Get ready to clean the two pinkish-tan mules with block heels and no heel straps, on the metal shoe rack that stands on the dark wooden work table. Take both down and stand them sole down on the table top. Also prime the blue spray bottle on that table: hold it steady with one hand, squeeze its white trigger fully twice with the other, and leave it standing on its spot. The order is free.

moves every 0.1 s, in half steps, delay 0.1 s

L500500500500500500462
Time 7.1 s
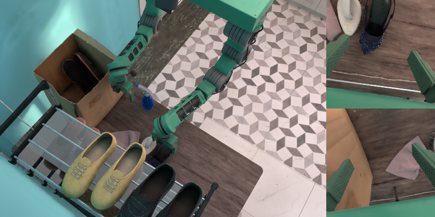C564 R452879457501600500581499442104e487836542 L504879388500600500582500442104e566836456

L510494497496500501500
L523486492490502503500
L544474486481502507500
L563462481472502512500
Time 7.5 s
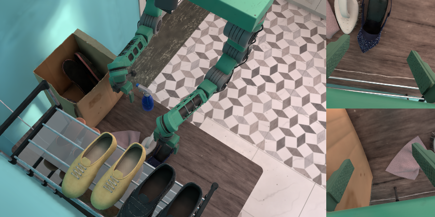C564 R451879457501600500582499442104e487836542 L507877387498600496581499442100e567837458

L579452477464502514500
L584448473462504512500
L584446473462504512500
L582446474464502512500
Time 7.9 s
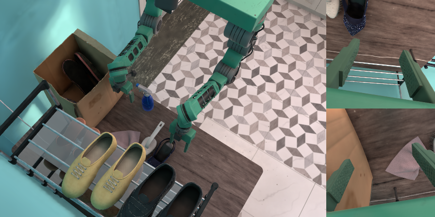C564 R452879457501600500582499442104e487836542 L523867382489595471580492441066e579841470

L569454479470502510500
L552466484477502508500
L528480490485502504500
L513490494
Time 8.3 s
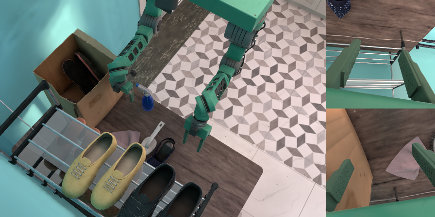C564 R452879457501600500582499442104e487836542 L535858378482587454580486442066e588843482

hold
hold
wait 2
L499500498
L500496492496502499500
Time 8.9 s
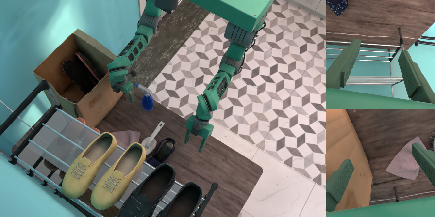C564 R452879457501600500582500442104e487836542 L536858378482586452580485442066e588843484

L500492485491504496500
L500488477485506492500
L499482471482508488500
L496476464478510487500
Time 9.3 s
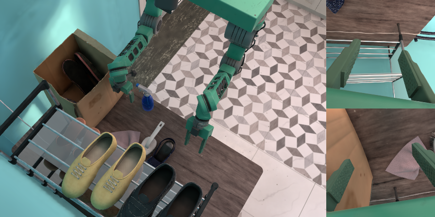C564 R452879457501600500582500442104e487836542 L536856375483584448578479441066e588843484

L497468457474512486500e498498492
L493460452469514484500e498496492
L490452449463516479500e498496492
L486444448460518475500e497500490
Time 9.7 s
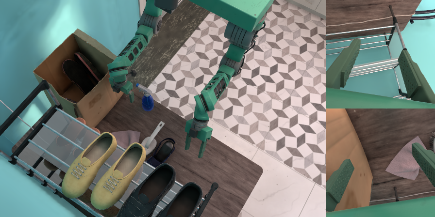C564 R452879457501600500582500442104e487836542 L535850367486575435570461440066e587843482

L482432447456518475500e495500491
L473420447451520472500e495500489
Re500502500 L466410451449522470500e495496491
L458402459446524467500e495498489
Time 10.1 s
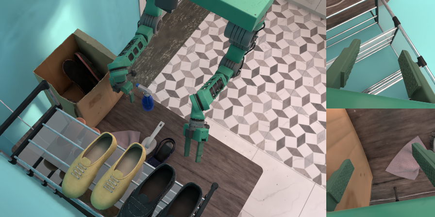C564 R452879457500600500582500442104e487836542 L531834354488551415549428450066e586842479

L450390468441524466500e493500488
L439384479438524463500e493500488
Re500500500 L429374490435524457500e491496488
L421364505429522453500e488498485
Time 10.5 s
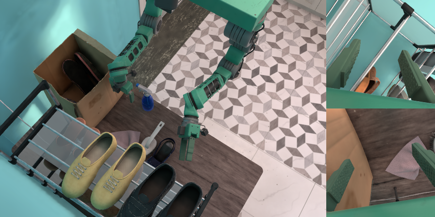C564 R452879457500600500581500442104e487836542 L522815349483522404525407474066e585842477

L415356523422520448500e485500481
L406348542414516440500e482500480
L397350563407512432500e477498477
L384360583404506426500e472496474
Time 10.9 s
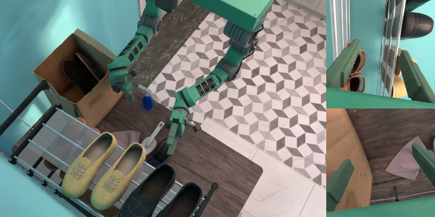C564 R452879457500600500582500442104e487837542 L504786352470479407488404526066e581842473

L371378605398502422500e468496473
L359404623396500420500e466494474
L351436633395498418500
L350472636395496418500
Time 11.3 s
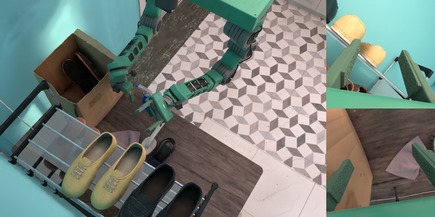C564 R452879457500600500582500442104e487837542 L479761372446446435449460576066e575841468

L355506630397496418500e463492477
L362536618400494419500
L372562603402494419500
L390584583404494420500
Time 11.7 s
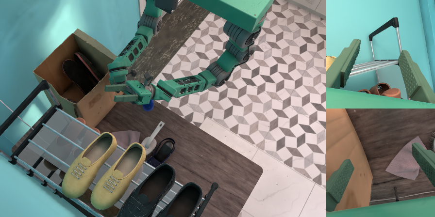C564 R452879457500600500582500442104e487837542 L449760398417453471448548571066e568839464

L408598560408492421500
L427606538411492422500e462484490
Re501494502 L448604516416492425500e460488490
L468600496422492426500e462488491
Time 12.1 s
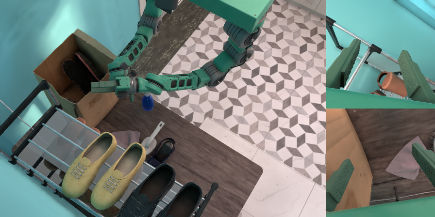C564 R452879457500600500582500442104e487837542 L430779411401491486488598518066e560835462

L487590481427490429500e465482495
L504580470434488431500e468482498
L519564464441488435500e468482498
L528550457446488438500e469482500
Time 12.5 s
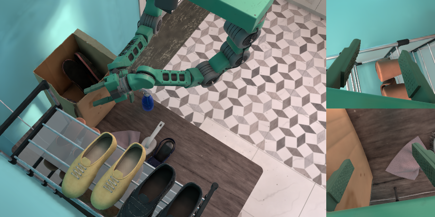C564 R452879457501600500582500442104e487836542 L426798408408530473537587468066e553832461

L536536457451488443500e471484500
L542524458456486445500
L545514461464486450500
L545502465467486455500
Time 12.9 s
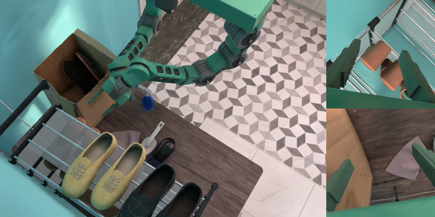C564 R452879457501600500582500442104e487836542 L433806400429551452570549448066e548829461

L544498470473488462500
L539494477479490466500
L536494480482490472500
L527492484486492477500
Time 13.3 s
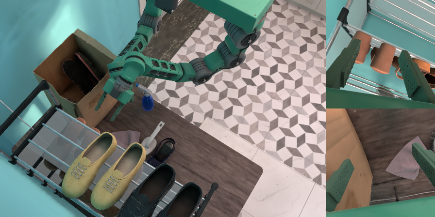C564 R452879457501600500582500442104e487836542 L442806393449557436584516448066e545826462

L522492490490494484500
L515494494493496489500
hold
hold
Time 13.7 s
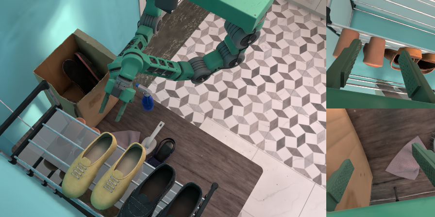C564 R452879457501600500582500442104e487836542 L447804391459557429587501451066e543825462

hold
L490502484
L478504464
L465506441502498499500
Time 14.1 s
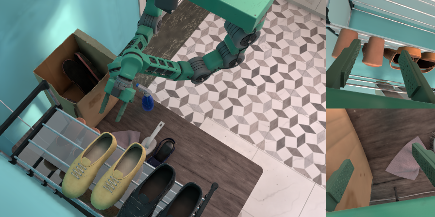C564 R452879457501600500582500442104e487836542 L446804390460557429587500451066e543825462

L456508429
L457508431
L464508441
L469508446
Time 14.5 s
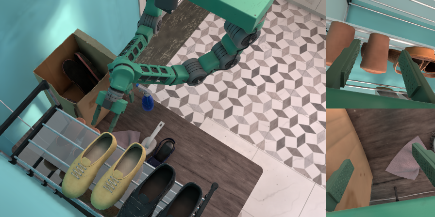C564 R451879457500600500582500442104e487836542 L438806377461558429588500452066e536819455

L472508450
L475508453
L478506463498500501472
L486502477
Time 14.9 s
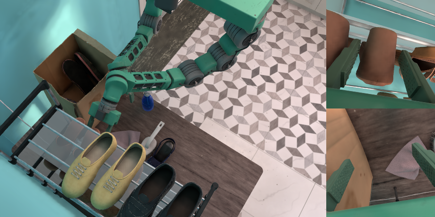C564 R452879457500600500582500442104e487836542 L432808366461558429588500452066e531813449

L493502489
hold
hold
hold
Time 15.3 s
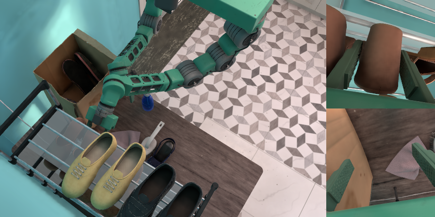C564 R452879457501600500582500442104e487836542 L431808363461558428588500452055e531813449

hold
hold
L500498500
L500490500
L500482500
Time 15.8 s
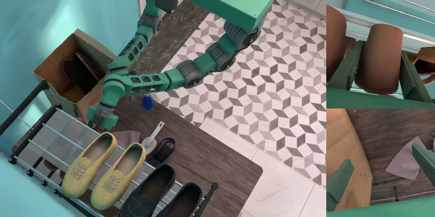C564 R452879457501600500582500442104e487836542 L431808363461558428588500452054e531812449

L500474500
L500476500
L500484500
hold
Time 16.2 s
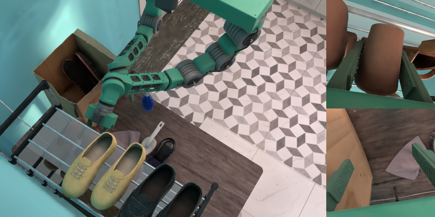C564 R452879457501600500582500442104e487836542 L431804363461558428588500452054e530810448

L500496500
hold
hold
hold
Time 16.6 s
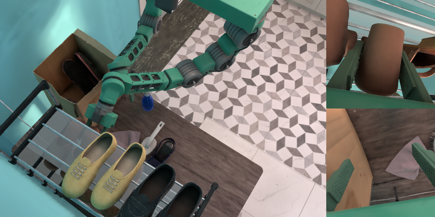C564 R452879457501600500582500442104e487836542 L431804363461558428588500452054e530810448

L509498516
L521498538
L536498565
L547500583
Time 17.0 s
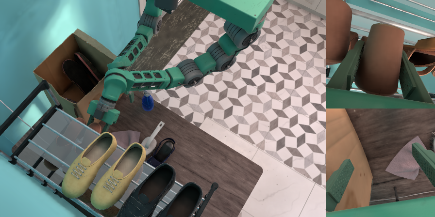C564 R452879457501600500582499442104e487836542 L433804369461558428588500452054e531813450

Re500498500 L555498597e540554547
L559498602
L559498602500500500500
L557496603
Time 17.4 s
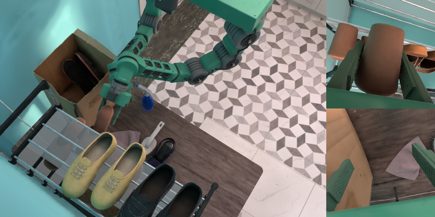C564 R452879458501600500582499442104e487836542 L444803388460557428587500452054e539823459

L557498605
L560500602
R499500498499494502500 L568508591
R498500494499486504500 L578520574
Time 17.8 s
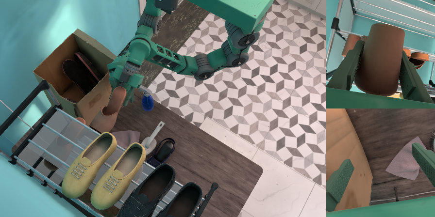C564 R451879457501600500582499442104e487836542 L456803409460557428587500451054e549829468

R495502491498478507500 L583540532
R494502487496470509500 L587556491500498500500
R494502485497466511500 L587568462
R494502485497464511500 L589570453
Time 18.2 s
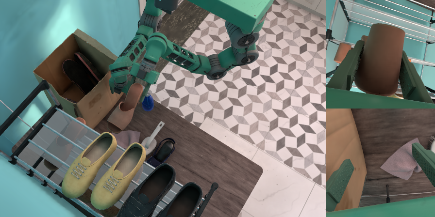C564 R451879455495600498590503457104e487836543 L473812414460557429587501451054e566836473

R492502486497464511500 L586568450
R490502486497462513500 L582566451
R490502484498462515500 L582568451
R492500486498464515500 L585568452498498501500
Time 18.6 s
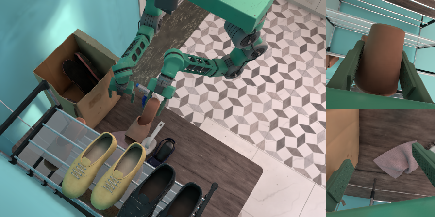C564 R449880452488599494598511482104e488837543 L490826404460558429587501452054e586841478

R492498486498464515500 L585568452
R490498486500464516500 L585568452
R488500487500466516500 L583568453
R488498485501466518500 L584568451
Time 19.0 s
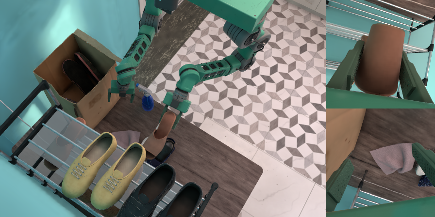C564 R447879450480597489597521508104e488837545 L508840394460557428588501452054e602841489

R490496486501466518500 L585568452
R490494486501466520500 L585568452
R491494488501466520500 L583568453500496500500
R491496488501466520500 L582568451
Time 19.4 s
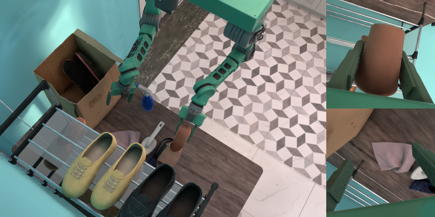C564 R445879447469593483587535533104e489838547 L527856383461557428588501452054e604839505

R491494488501468520500 L582566451
R491492488504468522500 L584566451
R491490488504468524500 L584568451
R493492489504468524500 L582566451
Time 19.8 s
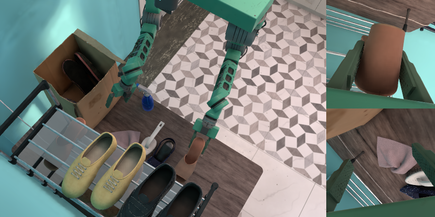C564 R443877444461589477573545551104e489838549 L542869375461558428588501453054e597839510

R495490491506470523500 L583570453498498499500
R495490491506470523500 L581572453
R497488488506470523500 L572582460
R497490490508468523500 L559592466
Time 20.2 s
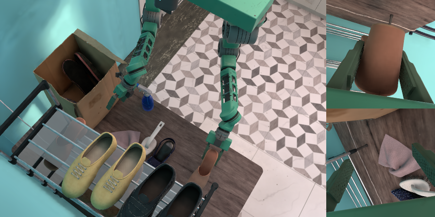C564 R442875442452582470549554569104e490838553 L560886364461557427588501453054e585844504

R497488490508470521500 L542604478
R498490492506474521500 L525610485
R500494494505480517500 L511614495
R501496498505484511500 L502612499
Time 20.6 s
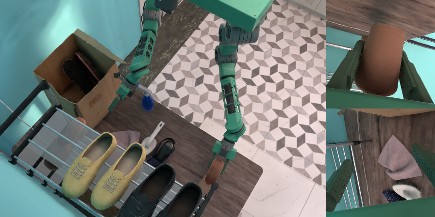C564 R442873441447577465529556578104e490838555 L566905360462557427589500454054e583847499

R499496498502492506500 L497594503500500500500
L496570501
L498548501
L498534501500500500522
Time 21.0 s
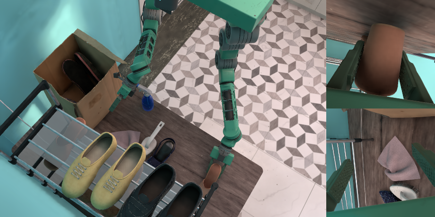C564 R442873440446575463523556580104e490838557 L566923360462556427589500454054e583850493

L499524502
L499512502
hold
hold
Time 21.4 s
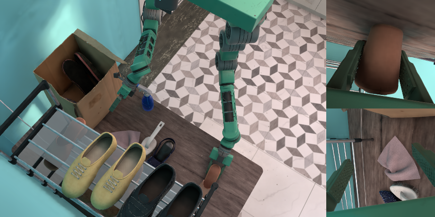C564 R442873441446575463523556580104e490838557 L566926360462557427589500454054e583850492

hold
hold
hold
hold
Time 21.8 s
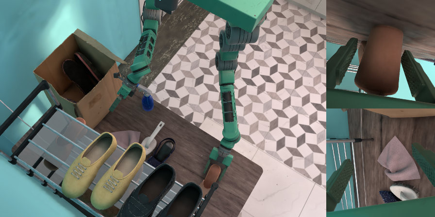C564 R442873440446575463523556580104e490838557 L566926361462557427589500454076e583850492

hold
R501498498503494503500 L507488512
R503496497505490509500 L514474529
R505494497506482515500 L526454551
R505492497507476519500 L533440568500500500490
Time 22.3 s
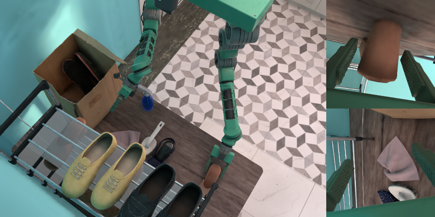C564 R442872440444574462517555582104e490838557 L568923364462557427589500454076e583849495

R507490494510472522500 L524424574
R509490494510472522500 L505418571
R510490491510472522500 L467418554500502500500
R511492493511470524500 L434422539500504500500
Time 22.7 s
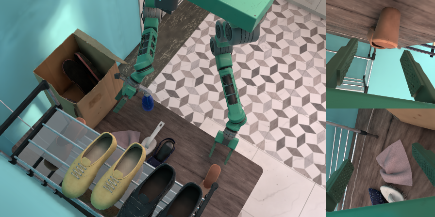C564 R444870439442568456492550586104e490837560 L571907379462557427589500454070e578843511

R512492491511470524500e499488521 L412426526e531480531
R514492492511470524500 L406428519500504500500e576478527
R514492492508470523500 L404430520500504500500
R516492491508470523500 L402430520
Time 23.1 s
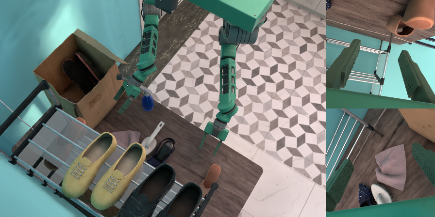C564 R446868437441561447463539585104e490834565 L551891385461558428587500452066e592835521

R517496493511470524500 L404432520501504502500
R518494491511470524500e498506517 L401430518
R518494491509472525500e498514517 L403430518500504500500e538504471
R520494490508472523500e498510517 L406432519500504500500e541510437
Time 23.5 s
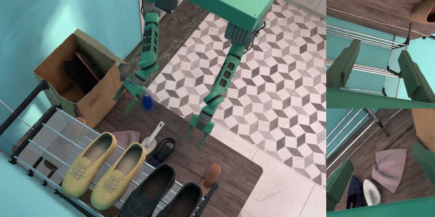C564 R450868436443556440443526578104e489834568 L534878388459558429587500450066e604835517

R521494492509470525500e498502517 L404430520e524516429
R521496492509470525500e499504519 L401430518501502502500e506522424
R521494492506472523500e498502517 L404432520501504502500e486524425
R520494490506474521500e500498515 L406432519500504500500
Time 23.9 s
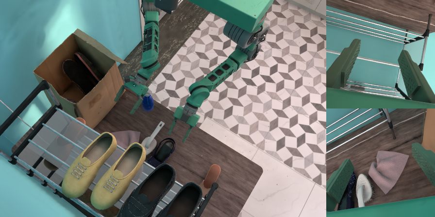C564 R454867434447550432425511566104e489836571 L515864392457557430585500448066e610838503

R517498493507478517500e499498511 L404430520500504500500
R511498495503486512500 L404430520502504499500
R506498498502492506500 L404434520502504499500
R502500499 L404432520500504500500
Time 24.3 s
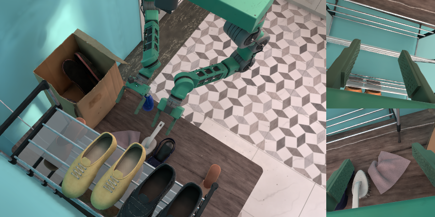C564 R457866433451547426417500555104e489836574 L495850396456558431584500446066e602842488

L406432519500504500500
L406430519500504500500
L407430515502506499500
L404428513
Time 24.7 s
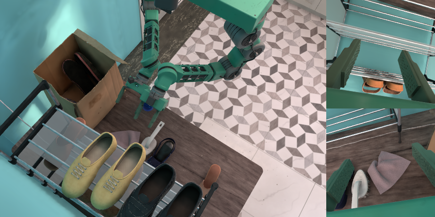C564 R457866433452547426416499555104e489836574 L476836400454557432583499444066e585843477

L407428508500506500500
L405426507501506502500
L407424502501508502500
L409422500500508500500
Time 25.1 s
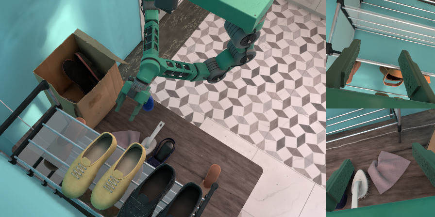C564 R457866433452547426416499555104e489836574 L456821401452558434581500441066e564838470

L412426497500508500500
R500500500500500500500 L418430495500508500500
L436442494
R500500500 L455460495500506500500
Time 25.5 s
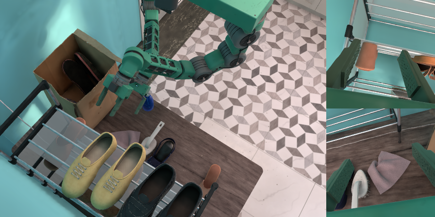C564 R457866433451547426416499555104e489836574 L437805400448558437577500437066e542825463

L479482497
L493494498
hold
L500500500
hold
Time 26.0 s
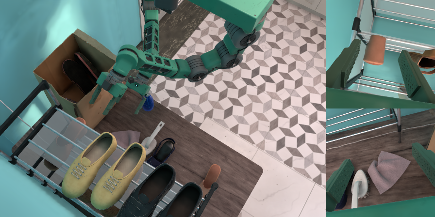C564 R457866433452547426416500555104e489836574 L435803400447558438576500435066e540823462

L494502491
L482506478
L466510459499500502500
L450514443
L447516440
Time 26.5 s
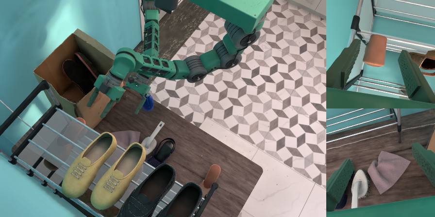C564 R457866433451547426416499555104e489836574 L431804395447558438576500435066e538821461

L452512445
L458510451
L461510455
L464508458
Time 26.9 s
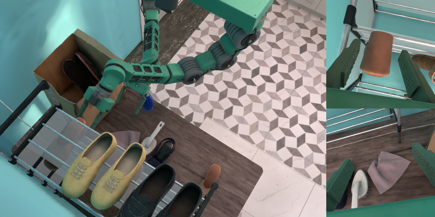C564 R457866433451547426416499555104e489836574 L421806384447557438576500435066e532816455

L467506463
L476504473501502502472
L486504485
hold
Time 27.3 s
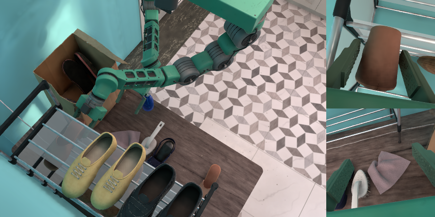C564 R457866433451547426416499555104e489836574 L415808376447557438576500435066e527810451

hold
L500500500
hold
hold
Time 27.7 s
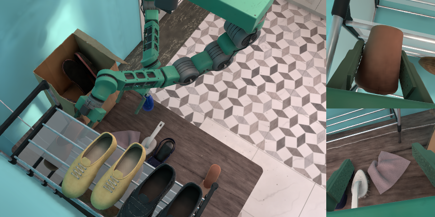C564 R457866433452547426416499555104e489836574 L414808376446557438576501435054e527810451

hold
L500494500
L500486500
L500478500
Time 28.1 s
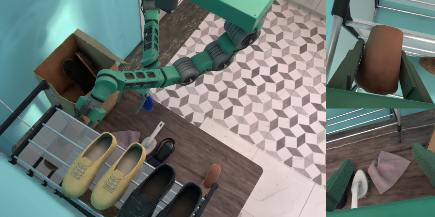C564 R457866433452547426416500555104e489836574 L414808376446557438576501435054e527810451

L500474500
L500478500
L500486500498500501500
hold
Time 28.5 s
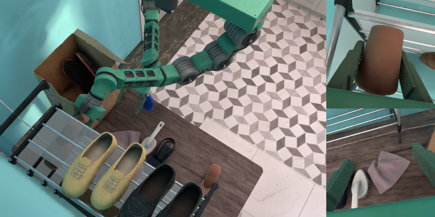C564 R457866433452547426416500555104e489836574 L414804376446557438576501435053e526808450

hold
hold
hold
B497501500
B487502500
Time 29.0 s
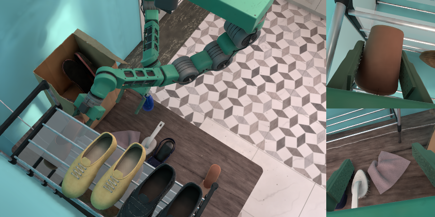C564 R457866433452547426416500555104e489836574 L414804376446557438576500435053e526808450

B472504500
B458506500
B448508501
B442509501
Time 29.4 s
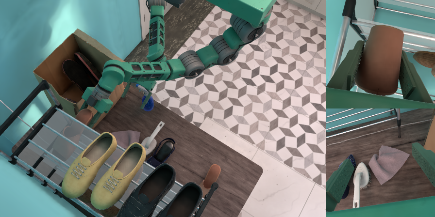C564 R466866442452547426416499555104e496836582 L423804385446557438576500435053e533808458

B440510501
B442509500
B449508500
B459506500
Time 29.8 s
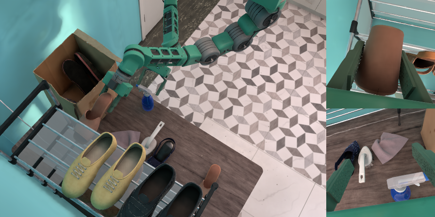C564 R485866461452547426416500555104e514836600 L442804404446557438576500435053e551808476

B471505501
B486502501
hold
hold
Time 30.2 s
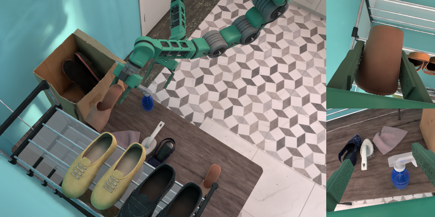C564 R492866468452547426416500554104e523836609 L450804411447557438576500435053e561808486

hold
hold
hold
hold
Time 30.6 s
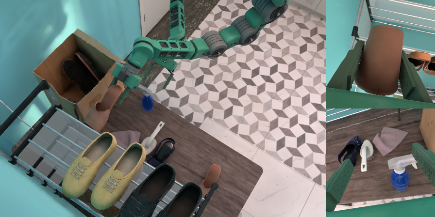C564 R491866468452547426416500554104e522836609 L449804410447557438576500435053e560808485

L512498513
L528500528
L551506544
L570516546
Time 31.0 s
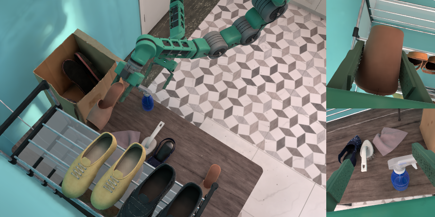C564 R491866468452547426416500554104e522836609 L452804414446557438576501435053e562810487

L581538524500498500500
L583562493500496500500
L579574469499494498500
L576576459
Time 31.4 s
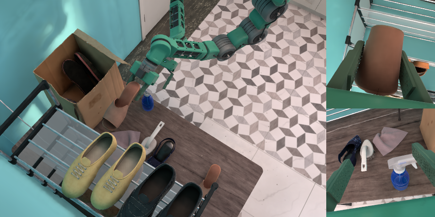C564 R491866468452547426416500554104e522836609 L468813418447557437577501436053e574823492

L574576458500496500500
L575578455498496501500
L572576458498496501500
R499502502500500500492 L572576458500496500500
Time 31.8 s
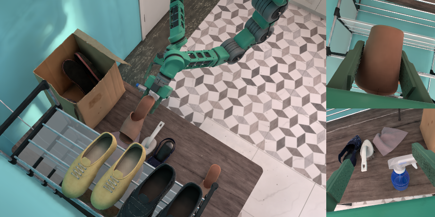C564 R491866468452547426416500554104e522836609 L484829409449557436578500438053e587832494

R495510514 L572576458500494500500
R492520531e506504531 L574576458e532514510
R485536554 L574578458498496501500
R482544565500498500500 L574576460498496501500
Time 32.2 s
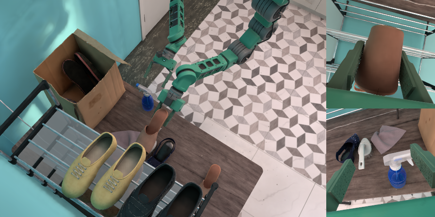C564 R490870474452547426416500554096e524836615 L500846399451557434580500441053e601839498

R483540560 L574576460498496501500
R487530545 L574576458500496500500
R493514520498500501500 L573574456500496500500
L573576456500494500500
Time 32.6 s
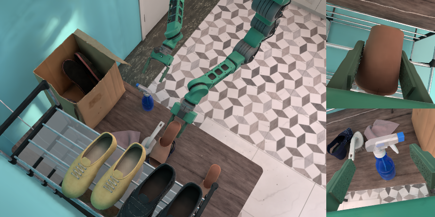C564 R487876483453547425415500553096e527832623 L513860392453557433582500442053e607842501

L572576458
L574578458498496501500
L572578460498496501500
L568582461
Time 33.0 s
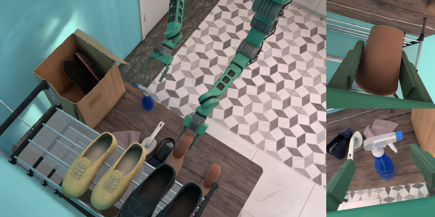C564 R487876483453547425415500553096e527832623 L530878383455557432583500445053e613845504

L556588469498496501500
L545598474
L529608484
L516608492500498500500
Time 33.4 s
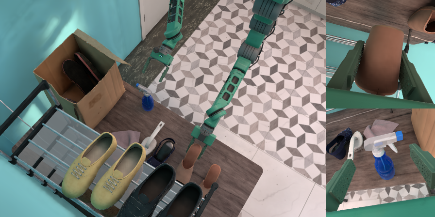C564 R487876483453547425415500553096e527832623 L540898377456557431584500446053e613847502

L505608497
L502604499
L500584500
L498562501
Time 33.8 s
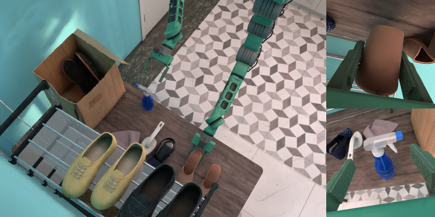C564 R487876483453547425415500553096e527832623 L541917377456557431585500447053e611847499

L498542501
L498534501500502500523
L498520501
L501514502
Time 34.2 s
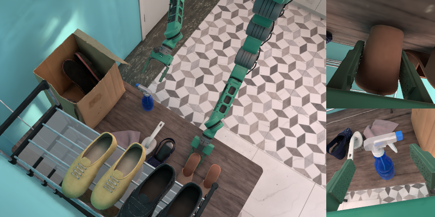C564 R487876483453547425415500553096e527832623 L541926377456557431584500446054e609848495

hold
hold
hold
hold
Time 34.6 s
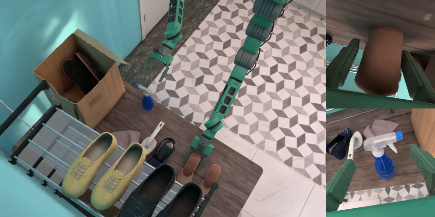C564 R487876483453547425415500553096e527832623 L540927376456557431584500446074e609848494

hold
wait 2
L507488513
L515474527
L529458546
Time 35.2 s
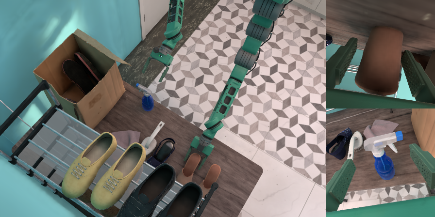C564 R487876483453547425415500553096e527832623 L541925378456557431584500446076e611848498

L536446559
L535436571
L527436580498504501520
L503446590499508502500
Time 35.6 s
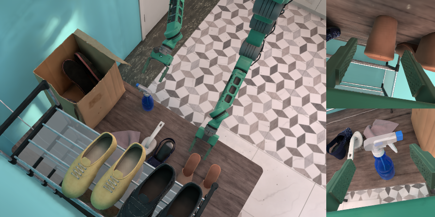C564 R487876483453547425415500553096e527832623 L547915389456557431584500446076e618848511

L479458599497514503500
L457470602497518505500
L447476603495520505500
L442480600495520505500
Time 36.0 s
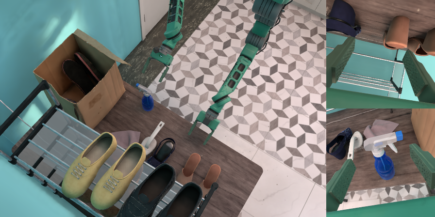C564 R487876483453547425415500553096e527832623 L544905411448555435579501438092e630845528

L440482603495520505500
L441482605495520505500
L443482604497520505500
L443482604497522505500
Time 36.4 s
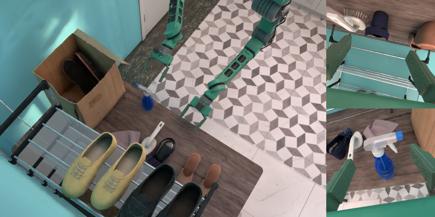C564 R487876483453547425415500553096e527832623 L533902429440552439571501430096e637843530

L440480603496522507500
L441482607496520507500
L443482606497520505500
L443484606497522505500
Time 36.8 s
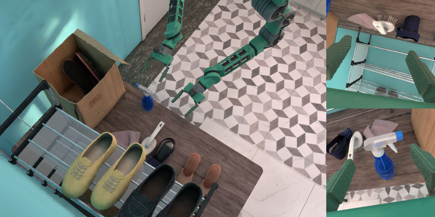C564 R487876483453547425415500553096e527832623 L521897452429547448560501420096e647841526

L440488603497522505500
L432504595497520505500
L426524582497518505500
L428552550497512503500
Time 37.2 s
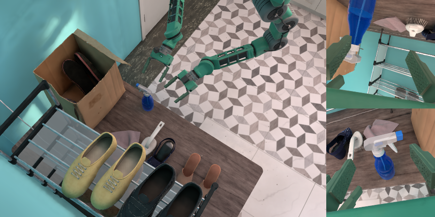C564 R487876483453547425415500553096e527832623 L508896471421544457548500412096e646844518

L437568521499508502500
L452562500
L471546493
L488526495
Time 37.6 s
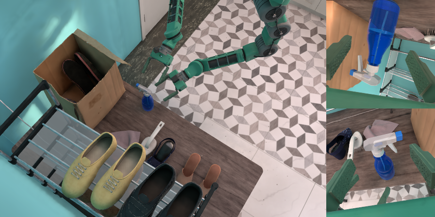C564 R487876483453547425416500553096e527832623 L497907475418542460544500410096e637848515

hold
L500500500
hold
hold
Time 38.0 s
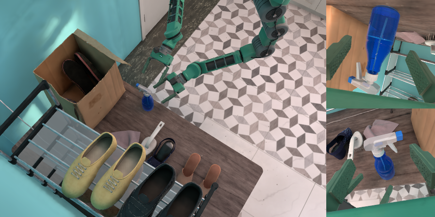C564 R487876483453547425415500553096e527832623 L496910475418542460544500410096e634849515

hold
R496516493502500499492 L485508491500500500496
R490534486505500497500e506520478 L471516483
R484552477509500494500 L457524476
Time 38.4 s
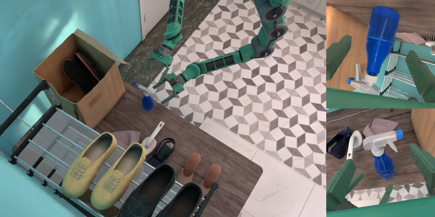C564 R486879482453548426415500553096e527833621 L493912473418542460544500410096e631850515

R480564472511498493500 L450528476499502498500
R480562470509498496500 L450526476
R479556468507500496500 L453524477
R479546466505500497500 L459522480
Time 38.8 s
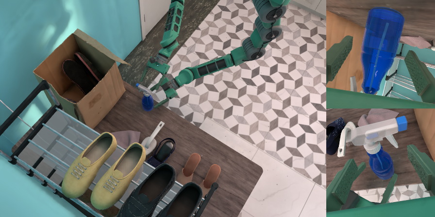C564 R482892476456555429415500553088e529839612 L483917468418542461543500410092e619852512

R479536466 L467520484500500500466
R479530466 L479514491
R479528466 L491508496
R481526468
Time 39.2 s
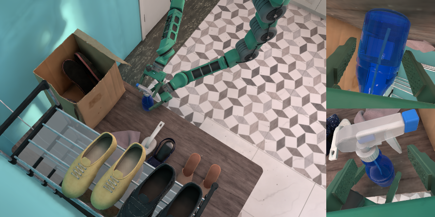C564 R477899469456556430415500553088e528843603 L478920466418542461543500410071e613852511

R485522473 L500500500
R490514486
hold
R500500500
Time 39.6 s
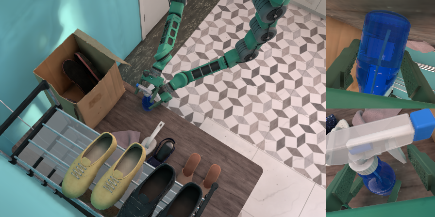C564 R475902465456556430415500553088e527844598 L478920466418542461543499410066e613852511

L500498500502500499490
hold
L500500500500500500500
hold
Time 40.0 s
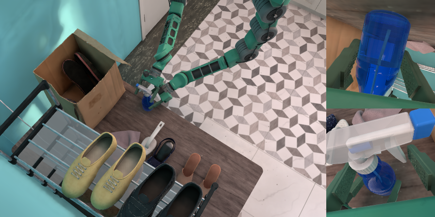C564 R475901465456556430415500553088e527844598 L478920466419543461543500410066e613852511

hold
hold
R502500499500500500460
R504500499500500500460
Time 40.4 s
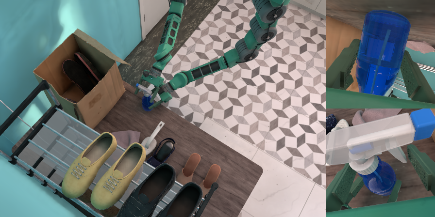C564 R475901465456556430415500553088e527844598 L478920466418543461543500410066e613852511

R505500497500500500460
R505500497
R505500497500500500460
R507500496500500500465
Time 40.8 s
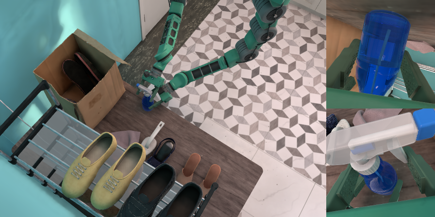C564 R476902464456556430415500553067e527844598 L479920466418542461543500410066e613852511

hold
hold
R500498500
hold
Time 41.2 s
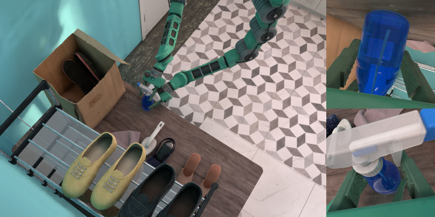C564 R477902464456556429415500553054e527845598 L478919466418542461543500410066e613852511

hold
hold
hold
R499498502501500502526
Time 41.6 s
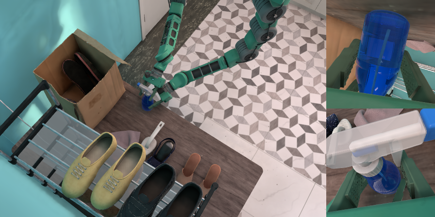C564 R477902464456556429415501553054e527845598 L478919466418542461543500410066e613852511

R497498503
R495498503
R493498504
R493498506
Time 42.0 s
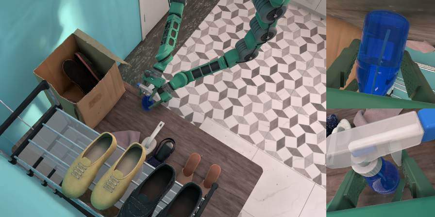C564 R476902464456555429415500553061e527845598 L478920466418543461543500410066e613852511

R495502505
R497502503
R498500501500500500461
hold
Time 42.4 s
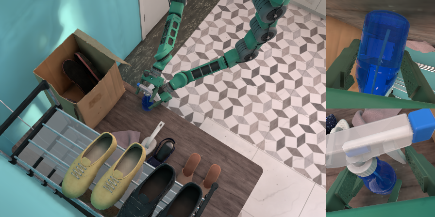C564 R475901465456555430415500553080e527844598 L478920466418543461543500410066e613852511

R502500499
R503500497
R507500496
R507500496
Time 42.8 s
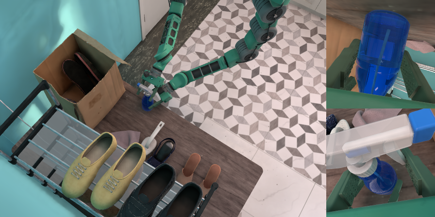C564 R476902464456556430415500553066e527844598 L478920466418542461543500410066e613852511

R505498497
R504498499
hold
hold
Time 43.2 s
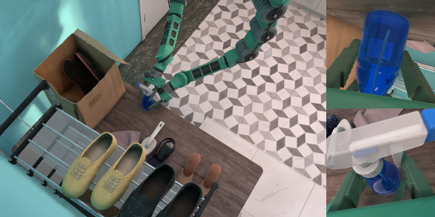C564 R477902464456555429415500553054e526845598 L478920466418542461543500410066e613852511

hold
hold
hold
hold
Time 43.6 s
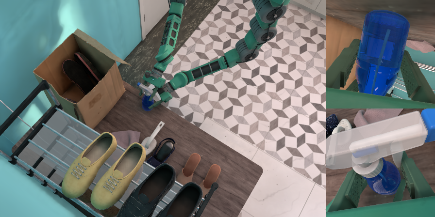C564 R477902464456555429415500553054e526845598 L478920466418542461543500410066e613852511

hold
hold
hold
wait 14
R499496502502500499536
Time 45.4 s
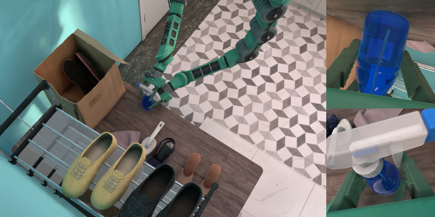C564 R477902464456555429415500553054e526845598 L478920466418542461543500410066e613852511

R497496503
R495496505
R495496505
R497500505
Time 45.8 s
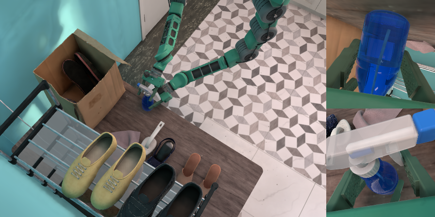C564 R476901464456556430415500553067e527844598 L478920466418543461543501410066e613852511

R495504503
hold
R499498502 L500500500500500500528
R507490513 L502500499
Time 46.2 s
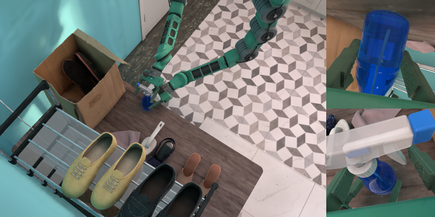C564 R475902465456556430415500553090e527844598 L478920466419543461543500410066e613852511

R515482525
R525472539
R531462548 L502500501
R534456551
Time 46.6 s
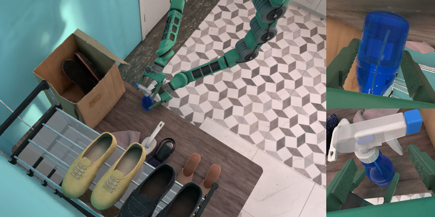C564 R480896472456556430415500553090e528841607 L478920466419543461543500410077e613852511

R533452553 L501498502
R533446553 L509492504
R533442553e495474566 L523486510e513498503
R528450542e493486553 L540480518e544492511
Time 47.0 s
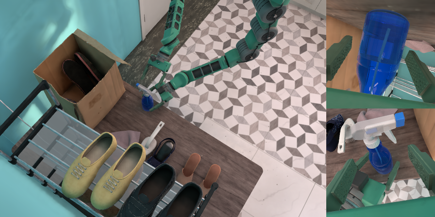C564 R486887482456556430415500553090e529836617 L480919466419543461543500410094e614852511

R520464528e493494537 L552474524e560492515
R509484512 L556468524e568494515
R503494503 L559462526
L559458526
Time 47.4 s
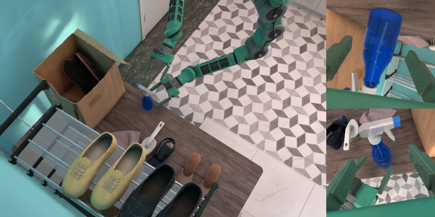C564 R489880487456556430415500553090e527834625 L490913472419543461543500410094e625850514

L557456526
L545464521
L531474515
hold
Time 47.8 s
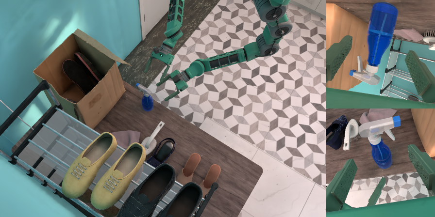C564 R489880487456556430415500553090e527834625 L501906477419543461543500410094e639847516

L502496501
hold
L500500500
hold
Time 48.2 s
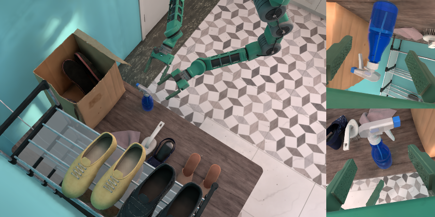C564 R489880487456556430415500553090e527834625 L502905477419543461543500410094e641846516

hold
hold
hold
hold
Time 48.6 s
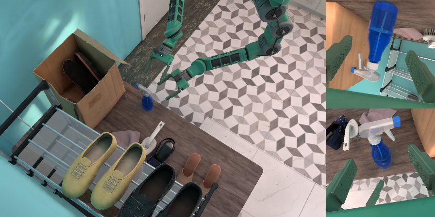C564 R489880487456556430415500553090e527834625 L502905477419543461543500410094e641846516

hold
hold
hold
hold
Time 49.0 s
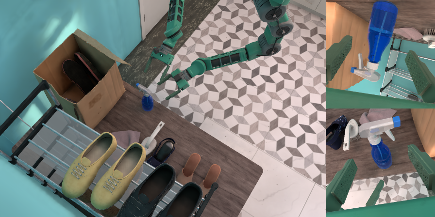C564 R489880487456556430415500553090e527834625 L502905477419543461543500410094e641846516

done
